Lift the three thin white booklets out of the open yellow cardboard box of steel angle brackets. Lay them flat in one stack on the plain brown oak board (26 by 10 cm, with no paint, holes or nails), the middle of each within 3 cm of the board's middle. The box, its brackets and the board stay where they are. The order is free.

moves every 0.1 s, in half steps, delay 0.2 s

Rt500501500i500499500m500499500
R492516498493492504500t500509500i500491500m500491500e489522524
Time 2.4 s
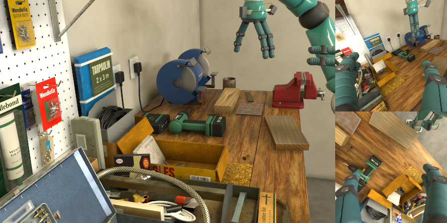C519 R561545514500600501544501410126t500425646i512574647m488574647e619523543 L584539432432511573571534561126t500575645i512426647m488426647e615596352

R479540494486482512500t500512500i500488500m500488500e474554555
R463564488479470519500t500511499i500489499m500489499e466576571
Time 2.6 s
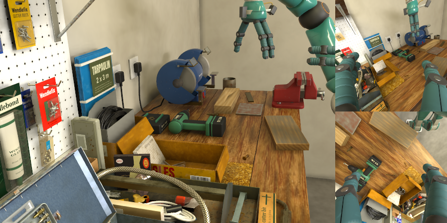C519 R560545514499600500545501411126t500426646i512573647m488573647e619523543 L584539432432511573571534561126t500575645i512426647m488426647e615596352

R448580479476464526500t500508499i500490499m500490499e469584569
R434584462477462527500t500506500i500489500m500489500
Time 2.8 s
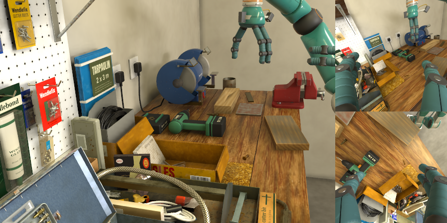C519 R557551513494600493553497415111t500435646i512563647m488563647e617529549 L584539432432511573571534561126t500575645i512426647m488426647e615596352

R424580447480464528500t500506500i500488500m500488500
R416568436486470529500t500506500i500488500m500488500
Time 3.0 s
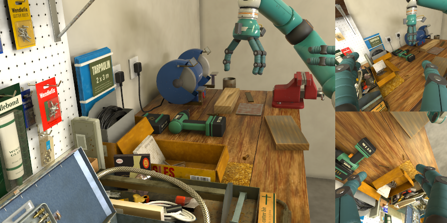C519 R553558512488598485562496421103t500439645i512559647m488559647e613538557 L584539432432511573571534561126t500575645i512426647m488426647e615596352

R410556426490476528500t500507500i500488500m500488500
R405542419494480528500t500508500i500488500m500488500e406558481
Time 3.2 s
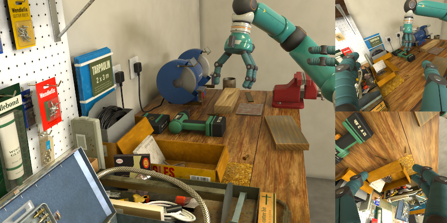C519 R542569504479594474574498433089t500444646i512550647m488550647e609544560 L584539432432511573571534561126t500575645i512426647m488426647e615596352

R404528417499482527500t500509500i500495500m500495500e377588467
R405520422505486526500t500509500i500495500m500495500e366602443
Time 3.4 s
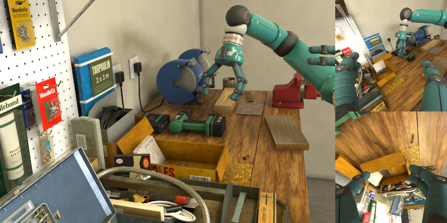C519 R534573498473592470579503439081t500446646i512545646m488545646e603548559 L584539432432511572571534561126t500575645i512426647m488426647e615596352

R405516426511490524500t500509500i500497500m500497500e379590422
R409514428518494524500t500509500e400560408
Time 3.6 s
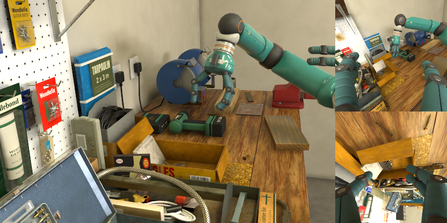C519 R523577489467589467583511445070t500452646i512539647m488539647e589558556 L584539432432511572571534561126t500575645i512426647m488426647e615596352

R415512437522496522500t500506499i500492499m500492499e425532408
R418510446528498520500t500503500i500499500m500499500e436518403
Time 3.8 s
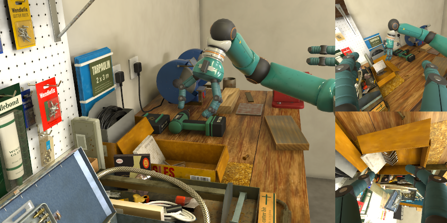C519 R510580479460587470584522450061t500459646i512537647m488537647e575568547 L584539432432511573571534561126t500575645i512426647m488426647e615596352

R421512454536502517500t500507499i500495499m500495499e448504405 Le502498499
R427514462540504514500t500501500i500503500m500503500
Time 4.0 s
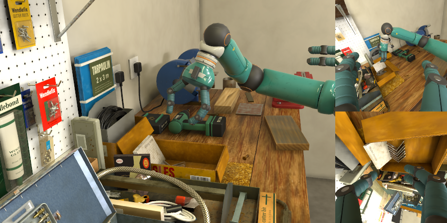C519 R501581472454586477583533454054t500463645i512533646m488533646e566572537 L584539432432511572571534562126t500575645i512426647m488426647e615596352

R433512472545506511500t500499500
R448510484543506507500
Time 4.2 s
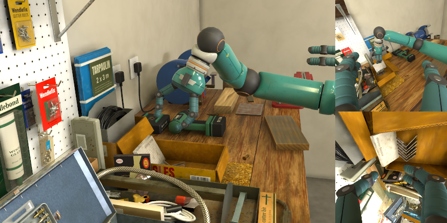C519 R492583468449585490581543460050t500466645i512532646m488532646e560573526 L584539432432511572571534561126t500575645i512426647m488426647e615596352

R467510493537506504500
R483508499526504502500
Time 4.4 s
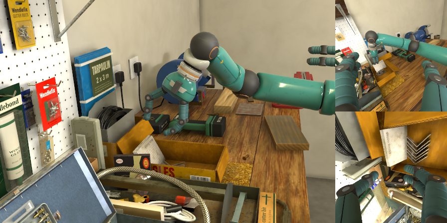C519 R485584465447584505579552467053t500464645i512535646m488535646e557571515 L584539432432511573571534561126t500575645i512426647m488426647e615596352

hold
hold
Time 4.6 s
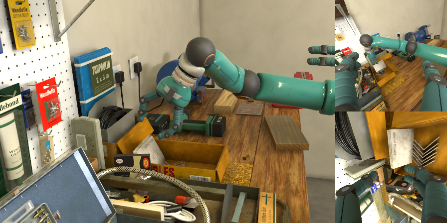C519 R482585465446582516578556472055t500463645i512535646m488535646e555570508 L584539432432511573571534561126t500575645i512426647m488426647e615596352

R499500503
hold
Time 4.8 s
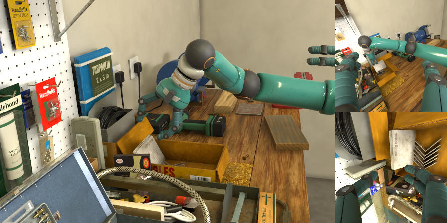C519 R482585465446582519578557473055t500463645i512536646m488536646e555569506 L584539432432511573571534561126t500575645i512426647m488426647e615596352

R497506502
R483530507499500498500t500505500i500497500m500497500
R471554510498498494500t500500501i500500501m500500501
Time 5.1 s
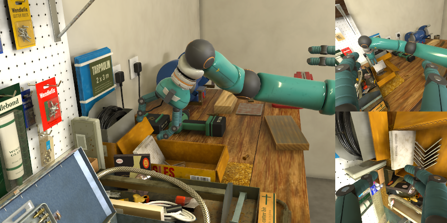C519 R482585465446582519577557473055t500463645i512536646m488536646e555569506 L584539432432511573571534561126t500575645i512426647m488426647e615596352

R469568511497498492500t500506499i500496500m500496500
R476566507497498495500t500499500i500499500m500499500
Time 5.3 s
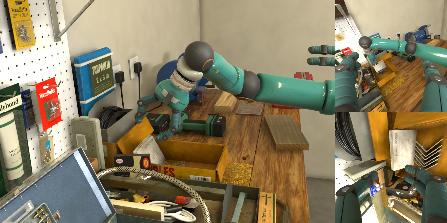C519 R481588466446582518578557473054t500464645i512535646m488535646e555571506 L584539432432511573571534561126t500575645i512426647m488426647e615596352

R484558506
R492544503499500498500
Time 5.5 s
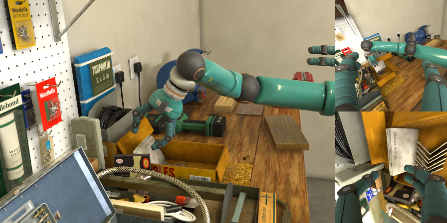C519 R477595467449584517580554473052t500466645i512534647m488534647e554573506 L584539432432511573571534561126t500575645i512426647m488426647e615596352

R498532501t500499500
R503522498t500505500i500495500m500495500
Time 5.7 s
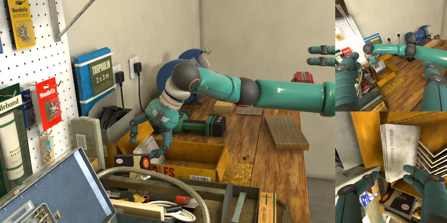C519 R475602467449585516580553473050t500466645i512533646m488533646e554577507 L584539432432511573571534561126t500575645i512426647m488426647e615596352

R506508498t500505500
R508498497t500505500
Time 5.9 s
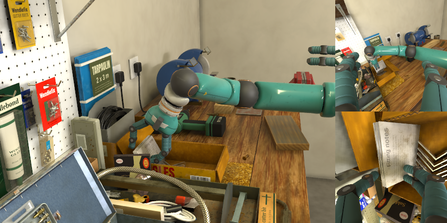C519 R475605468450585516580553473051t500465645i512533646m488533646e554578508 L584539432432511573571534561126t500575645i512426647m488426647e615596352

R511494498t500499500i500495500m500495500
R512494497i500495500m500495500
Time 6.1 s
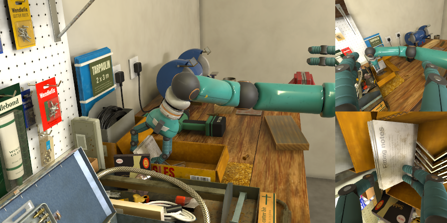C519 R476607467450585516580553473045t500468645i512530646m488530646e554579508 L584539432432511573571534561126t500575645i512426647m488426647e615596352

R509494496i500495500m500495500
R509494496i500495500m500495500
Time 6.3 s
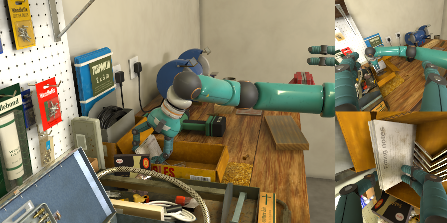C519 R477606467450585516580553473042t500469645i512528646m488528646e554579509 L584539432432511573571534561126t500575645i512426647m488426647e615596352

R511494495i500495500m500495500
R511496498i500495500m500495500
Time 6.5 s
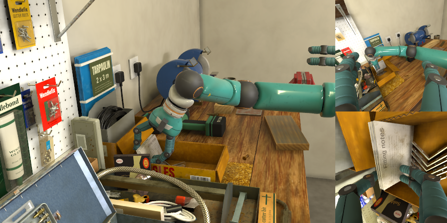C519 R478606467450585516580553473040t500468645i512525646m488525646e554579509 L584539432432511573571534561126t500575645i512426647m488426647e615596352

R511496498i500495500m500495500
R511496498i500495500m500495500
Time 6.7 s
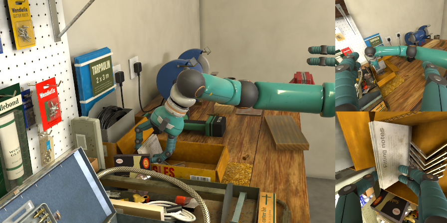C519 R479605466450585516580553473038t500467645i512522646m488522646e555578509 L584539432432511573571534561126t500575645i512426647m488426647e615596352

R508496497i500495500m500495500
R506498498i500495500m500495500
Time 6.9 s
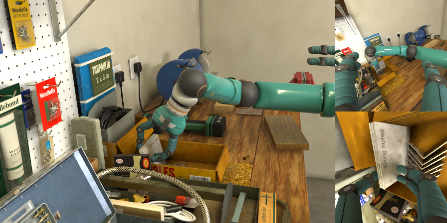C519 R480604466450585516580553473035t500467645i512519646m488519646e555578510 L584539432432511573571534561126t500575645i512426647m488426647e615596352

R506498498i500495500m500495500
R504498499i500495500m500495500
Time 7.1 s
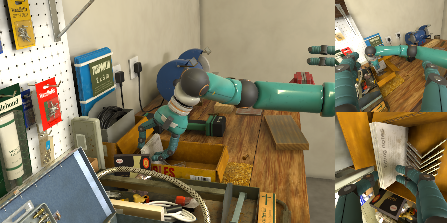C519 R481604466450585516580553473032t500467645i512516646m488516646e555578510 L584539432432511573571534561126t500575645i512426647m488426647e615596352

R502498499i500495500m500495500
Ri500495500m500495500
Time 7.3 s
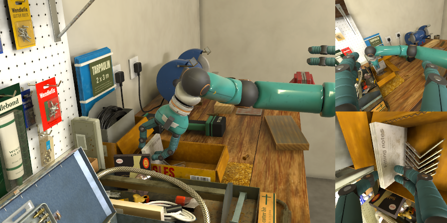C519 R482604465450585516580553473029t500467645i512513646m488513646e555578510 L584539432432511573571534561126t500575645i512426647m488426647e615596352

Ri500495500m500495500
Ri500495500m500495500
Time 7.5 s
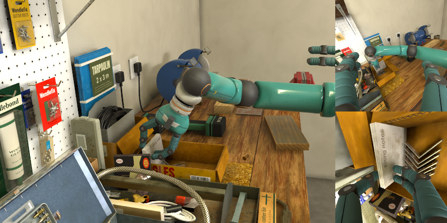C519 R482604465450585516580553473026t500467645i512511647m488510647e555578510 L584539432432511573571534561126t500575645i512426647m488426647e615596352

Rt500504499i500498499m500498499
Rt500512498i500493497m500494497
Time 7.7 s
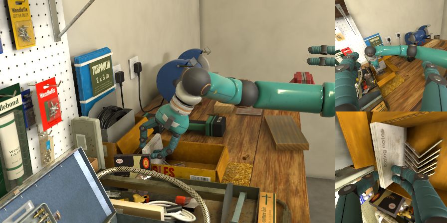C519 R482604465450585516580553473023t500467645i512508647m488508647e555578510 L584539432432511573571534561126t500575645i512426647m488426647e615596352

Rt500520495i500489494m500489494
Rt500521494i500485493m500486493
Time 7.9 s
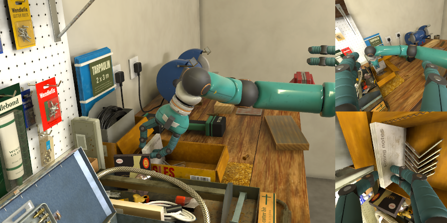C519 R482604465450585516580553473021t500468645i512506647m488506647e555578510 L584539432432511573571534561126t500575645i512426647m488426647e615596352

Rt500514495i500487493
Rt500515495i500485493m500486494
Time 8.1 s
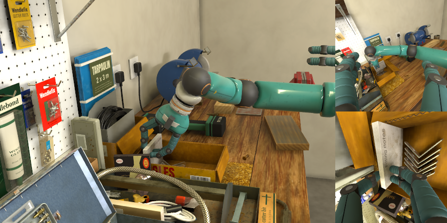C519 R482604465450585516581553473010t500476644i512503645m488502644e555578510 L584539432432511573571534561126t500575645i512426647m488426647e615596352

hold
Rt500516494
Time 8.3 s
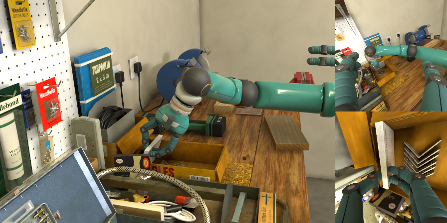C519 R482604465450585516581553473007t500477644i512502644m488501644e555578510 L584539432432511573571534561126t500575645i512426647m488426647e615596352

hold
Rt500517494
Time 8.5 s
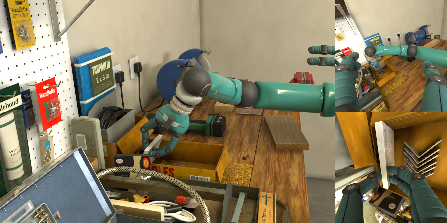C519 R482604465450585516581553473007t500477644i512501645m488500645e555578510 L584539432432511573571534561126t500575645i512426647m488426647e615596352

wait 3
Ri500487494
hold
Ri500487493
hold
hold
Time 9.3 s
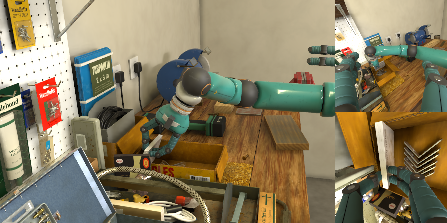C519 R482604465450585516581553473007t500477644i512501645m488500645e555578510 L584539432432511573571534561126t500575645i512426647m488426647e615596352

Rm500488494
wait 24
Rt500518493m500489494
hold
hold
hold
hold
hold
hold
hold
hold
R507486500
R516470499503498501500
R524444496m500489495
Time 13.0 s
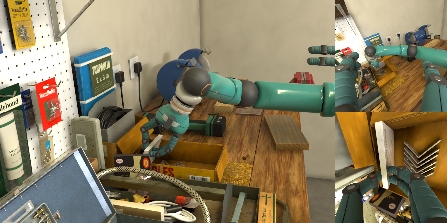C519 R482603465450585516581553473007t500477644i512501645m488500645e555578510 L584539432432511573571534561126t500575645i512426647m488426647e615596352

R527422497i500487493
R524406496e504448485 Le500498500
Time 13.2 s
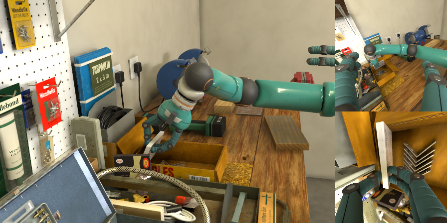C519 R484599465450585517581553474007t500477644i512501645m488500645e555577510 L584539432432511573571534561126t500575645i512426647m488426647e615596352

R524404496500502500500t500517494m500488494e510430486
R537424502492506496500e516434506
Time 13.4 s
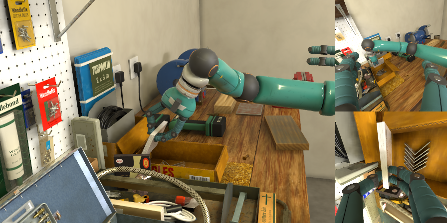C519 R487590464450585516581553474007t500477644i512501646m488501645e555573509 L584539432432511573571534561126t500575645i512426647m488426647e615596352

R554450509481510489500e519454533
R573462523472514483500t500516494e522466550
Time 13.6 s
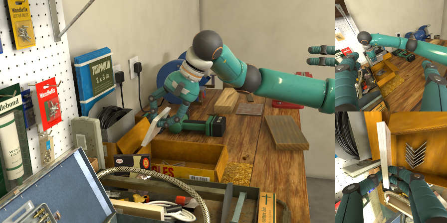C519 R490579464450585516581552472007t500477644i512501646m488501645e556566508 L584539432432511573571534561126t500575645i512426647m488426647e615596352

R590460534466516477500i500486492
R598470545462514472500
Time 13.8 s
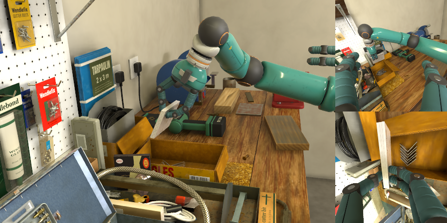C519 R497575465455589510581546464007t500478644i512501646m488501645e558560511 L584538432432511573571534561126t500575645i512426647m488426647e615596352

R597478555460512469500
R595492567461510463500
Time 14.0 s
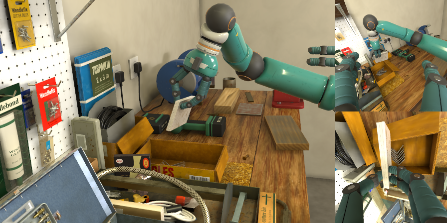C519 R508570469463593500582533454007t500477644i512501646m488501645e561558518 L584539432432511573571534561126t500575645i512426647m488426647e615596352

R591502572461508459500
R587512577461504456500
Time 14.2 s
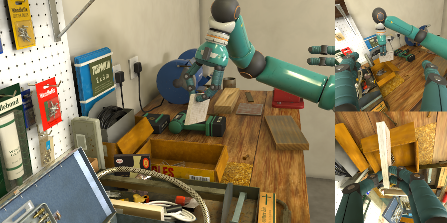C519 R518568475474596487583516446007t500477644i512501646m488501645e564558528 L584539432432511573571534561126t500575645i512426647m488426647e615596352

R585520578463502455500
R583526577465502454500m500487493
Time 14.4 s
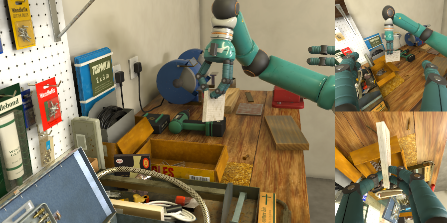C519 R529569482487595473582495443007t500478644i512501646m488501645e571560539 L584539432432511573571534561126t500575645i512426647m488426647e615596352

R580530577466500453500
R577534576471498452500e599476552
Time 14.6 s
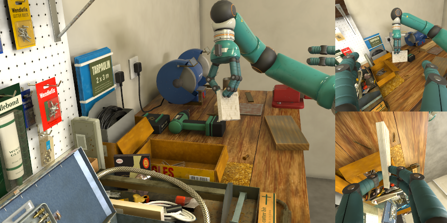C519 R539571490502592460579474444007t500478644i512501646m488501645e581560550 L584539432432511573571534561126t500575645i512426647m488426647e615596352

R577538576475498452500e582486537
R578544573479496454500
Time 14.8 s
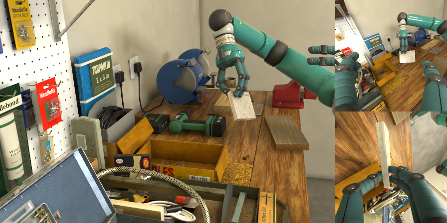C519 R548574498517584449572454448007t500478644i512501646m488501645e594556559 L584539432432511573571534561126t500575645i512426647m488426647e615596352

R575546570486494457500
R579546568491494458500
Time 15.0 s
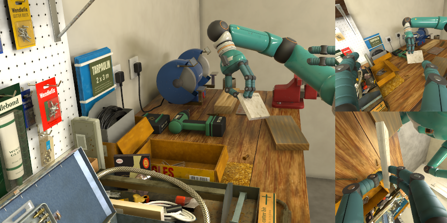C519 R557578506531575441563437454007t500478644i512501646m488501645e604555563 L584539432432511573571534561126t500575645i512426647m488426647e615596352

R577546562495494460500e540494509
R563538547499494469500e528498506
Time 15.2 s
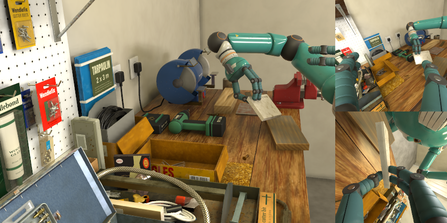C519 R566583514543565438553426459006t500478644i512501646m488501645e611553565 L584539432432511573571534561126t500575645i512426647m488426647e615596352

R545528532503494479500e518498502
R523514516502496489500
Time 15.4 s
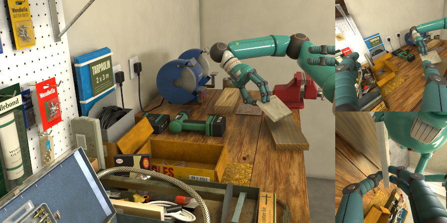C519 R575588520553557437543418461006t500478644i512501646m488501645e616552566 L584539432432511573571534561126t500575645i512426647m488426647e615596352

R506504506
hold
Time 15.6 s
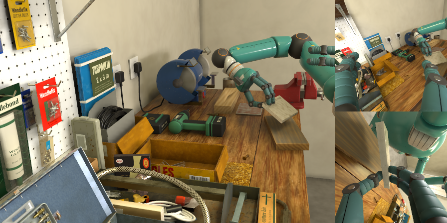C519 R578590522557554438539416462006t500478644i512501646m488501645e618552567 L584539432432511573571534561126t500575645i512426647m488426647e615596352

hold
hold
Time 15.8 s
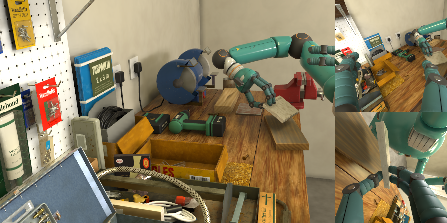C519 R579590523558554439538416462006t500478644i512501646m488501645e619552567 L584539432432511573571534561126t500575645i512426647m488426647e615596352

hold
hold
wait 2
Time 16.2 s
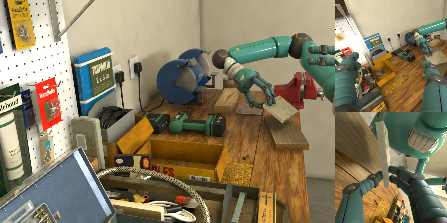C519 R579590523558554439538416462006t500478644i512501646m488501645e619552567 L584539432432511573571534561126t500575645i512426647m488426647e615596352

hold
hold
hold
hold
hold
hold
hold
hold
hold
hold
hold
Rm500486492
hold
hold
hold
hold
hold
hold
hold
Ri500486492
hold
hold
hold
hold
hold
hold
hold
Rt500515495
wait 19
R499524506502504499500
R497548509502506499500
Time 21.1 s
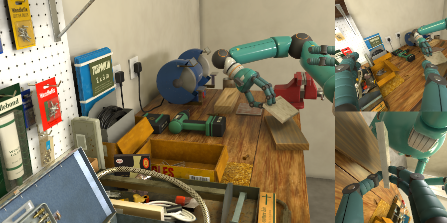C519 R579590523558554439538416462006t500477644i512501645m488501645e618552567 L584539432432511573571534561126t500575645i512426647m488426647e615596352

R499552506
R502546499
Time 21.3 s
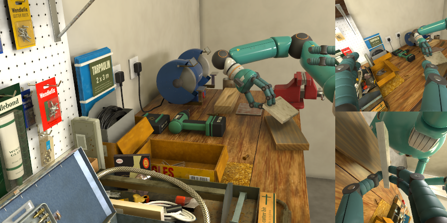C519 R579592524558554439537416461006t500477644i512501645m488501645e619552567 L584539432432511573571534561126t500575645i512426647m488426647e615596352

R502536499
R500526500t500512496i500489494m500489494
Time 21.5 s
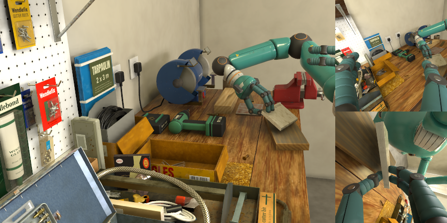C519 R579598524557554438536416460006t500477644i512501645m488501645e618552567 L584539432432511573571534561126t500575645i512426647m488426647e615596352

R498522501t500504499i500496499m500496499
R497522502t500500499i500501500m500501500
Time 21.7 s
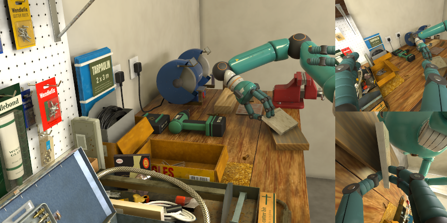C519 R579602524557554438536416460007t500477644i512501645m488501645e617552566 L584539432432511573571534561126t500575645i512426647m488426647e615596352

R497522502t500499499i500503500m500503500
R498520501t500499499i500504500m500504500e495508503
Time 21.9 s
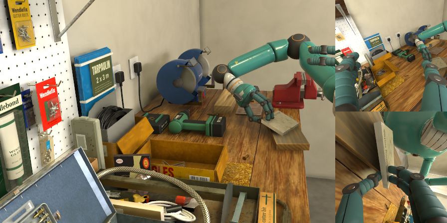C519 R579604524557554438536416460007t500476644i512501645m488501645e616552566 L584539432432511573571534561126t500575645i512426647m488426647e615596352

R500518500t500498499i500505500m500505500
R501516497t500494501i500517501m500517501
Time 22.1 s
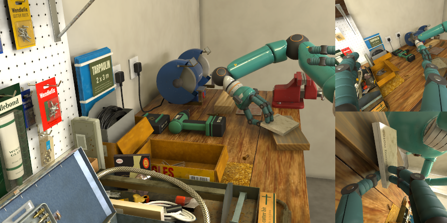C519 R579607525557554438536416460012t500473645i512502645m488502645e615553566 L584539432432511573571534561126t500575645i512426647m488426647e615596352

R502514496t500493501i500518501m500518501
R503510498t500493501i500514501m500514501
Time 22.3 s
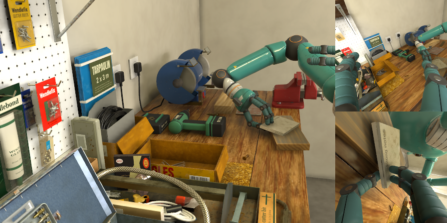C519 R579609525557554438536416460015t500472644i512505645m488505645e615554567 L584539432432511573571534561126t500575645i512426647m488426647e615596352

R502508499t500498501
R500508500t500499501i500502500
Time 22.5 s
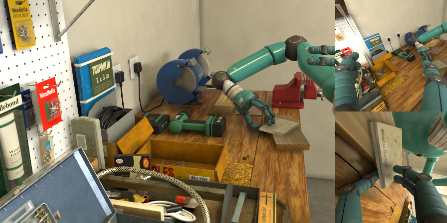C519 R579611524557554438536416460031t500468645i512516646m488516646e615554567 L584539432432511573571534561126t500575645i512426647m488426647e615596352

Rt500498501
Rt500496501
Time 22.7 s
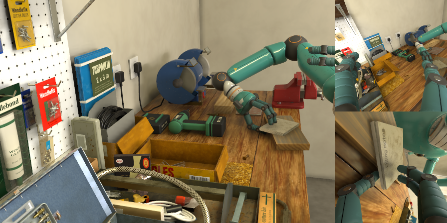C519 R579611524557554438537416460036t500469645i512521646m488521646e615554567 L584539432432511573571534561126t500575645i512426647m488426647e615596352

Rt500494501
hold
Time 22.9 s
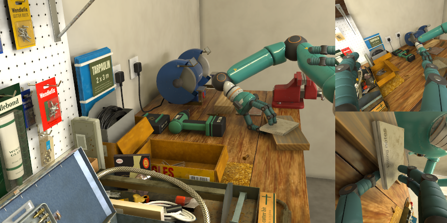C519 R579612525557555438537416460034t500471645i512522646m488522646e614554567 L584539432432511573571534561126t500575645i512426647m488426647e615596352

Rt500493502
Rt500492502
R495502503499502498500
R487502509498502497500t500491501
R476502518t500491501
R468500524t500485501i500506500m500505500
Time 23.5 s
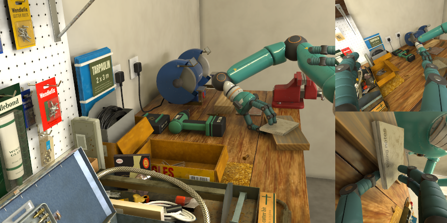C519 R579612525557554438536416460034t500470645i512522646m488522646e614554567 L585539432432511573571534561126t500575645i512426647m488426647e615596352

R468488524t500474499i500514500m500514500
R473470521t500464498i500520500m500520500
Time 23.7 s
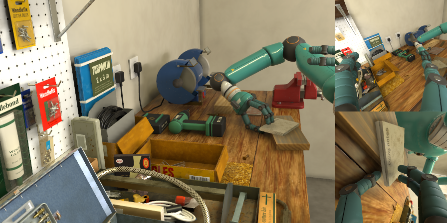C519 R576612526557553437535415460035t500470645i512522646m488522646e612554566 L585539432432511573571534561126t500575645i512426647m488426647e615596352

R479446516506500506500t500465496
R484424513513500513500t500472495e521492503
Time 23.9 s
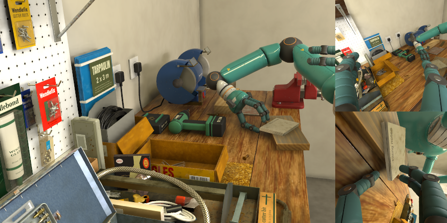C519 R573610529557553437535415460047t500464646i512527647m488527647e609555566 L584539432432511573571534561126t500575645i512426647m488426647e615596352

R493418507518500517500t500494499e527492504
R498430504517500515500t500514502e521492503
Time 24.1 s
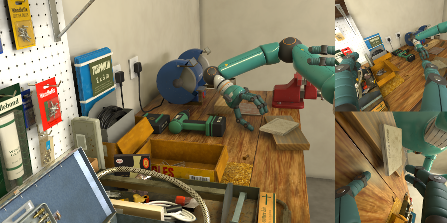C519 R571607530557554438536416460072t500448646i512537647m488537647e610555565 L584539432432511573571534561126t500575645i512426647m488426647e615596352

R499454503511500509500t500521503
R498484501503500505500t500518502
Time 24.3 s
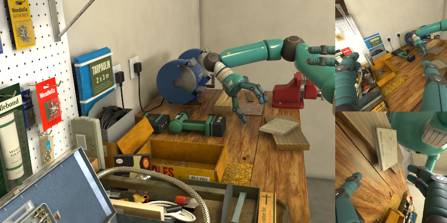C519 R570598531554561441540420455095t500430642i512542646m488542646e613554566 L584539432432511573571534561126t500575645i512426647m488426647e615596352

Rt500512501
Rt500507500
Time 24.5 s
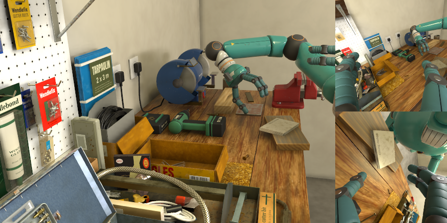C519 R569590532550568446545426449082t500443645i512542646m488543646e614553566 L585539432432511573571534561126t500575645i512426647m488426647e615596352

Rt500504500
hold
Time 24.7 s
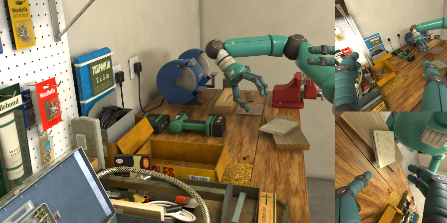C519 R569590532549568446546427449074t500452645i512542646m488543646e614553566 L584539432432511573571534561126t500575645i512426647m488426647e615596352

hold
hold
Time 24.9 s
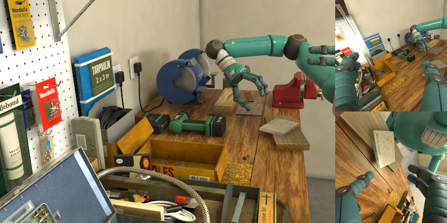C519 R569590532549568446546427450071t500455645i512542646m488543646e614553566 L584539432432511573571534561126t500575645i512426647m488426647e615596352

hold
hold
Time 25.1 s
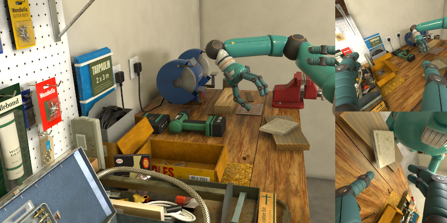C519 R569590532549568446545427450070t500456645i512542646m488543646e614553566 L584539432432511573571534561126t500575645i512426647m488426647e615596352

hold
hold
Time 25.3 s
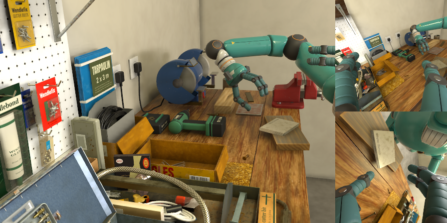C519 R569590532549568446545427450070t500456645i512542646m488543646e614553566 L584539432432511573571534561126t500575645i512426647m488426647e615596352

hold
hold
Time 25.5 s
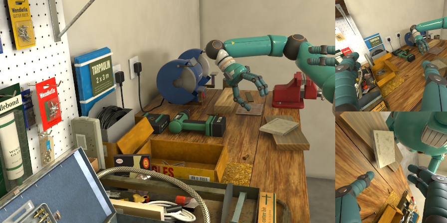C519 R569590532549568446545426450070t500456645i512542646m488543646e614553566 L584539432432511573571534561126t500575645i512426647m488426647e615596352

done
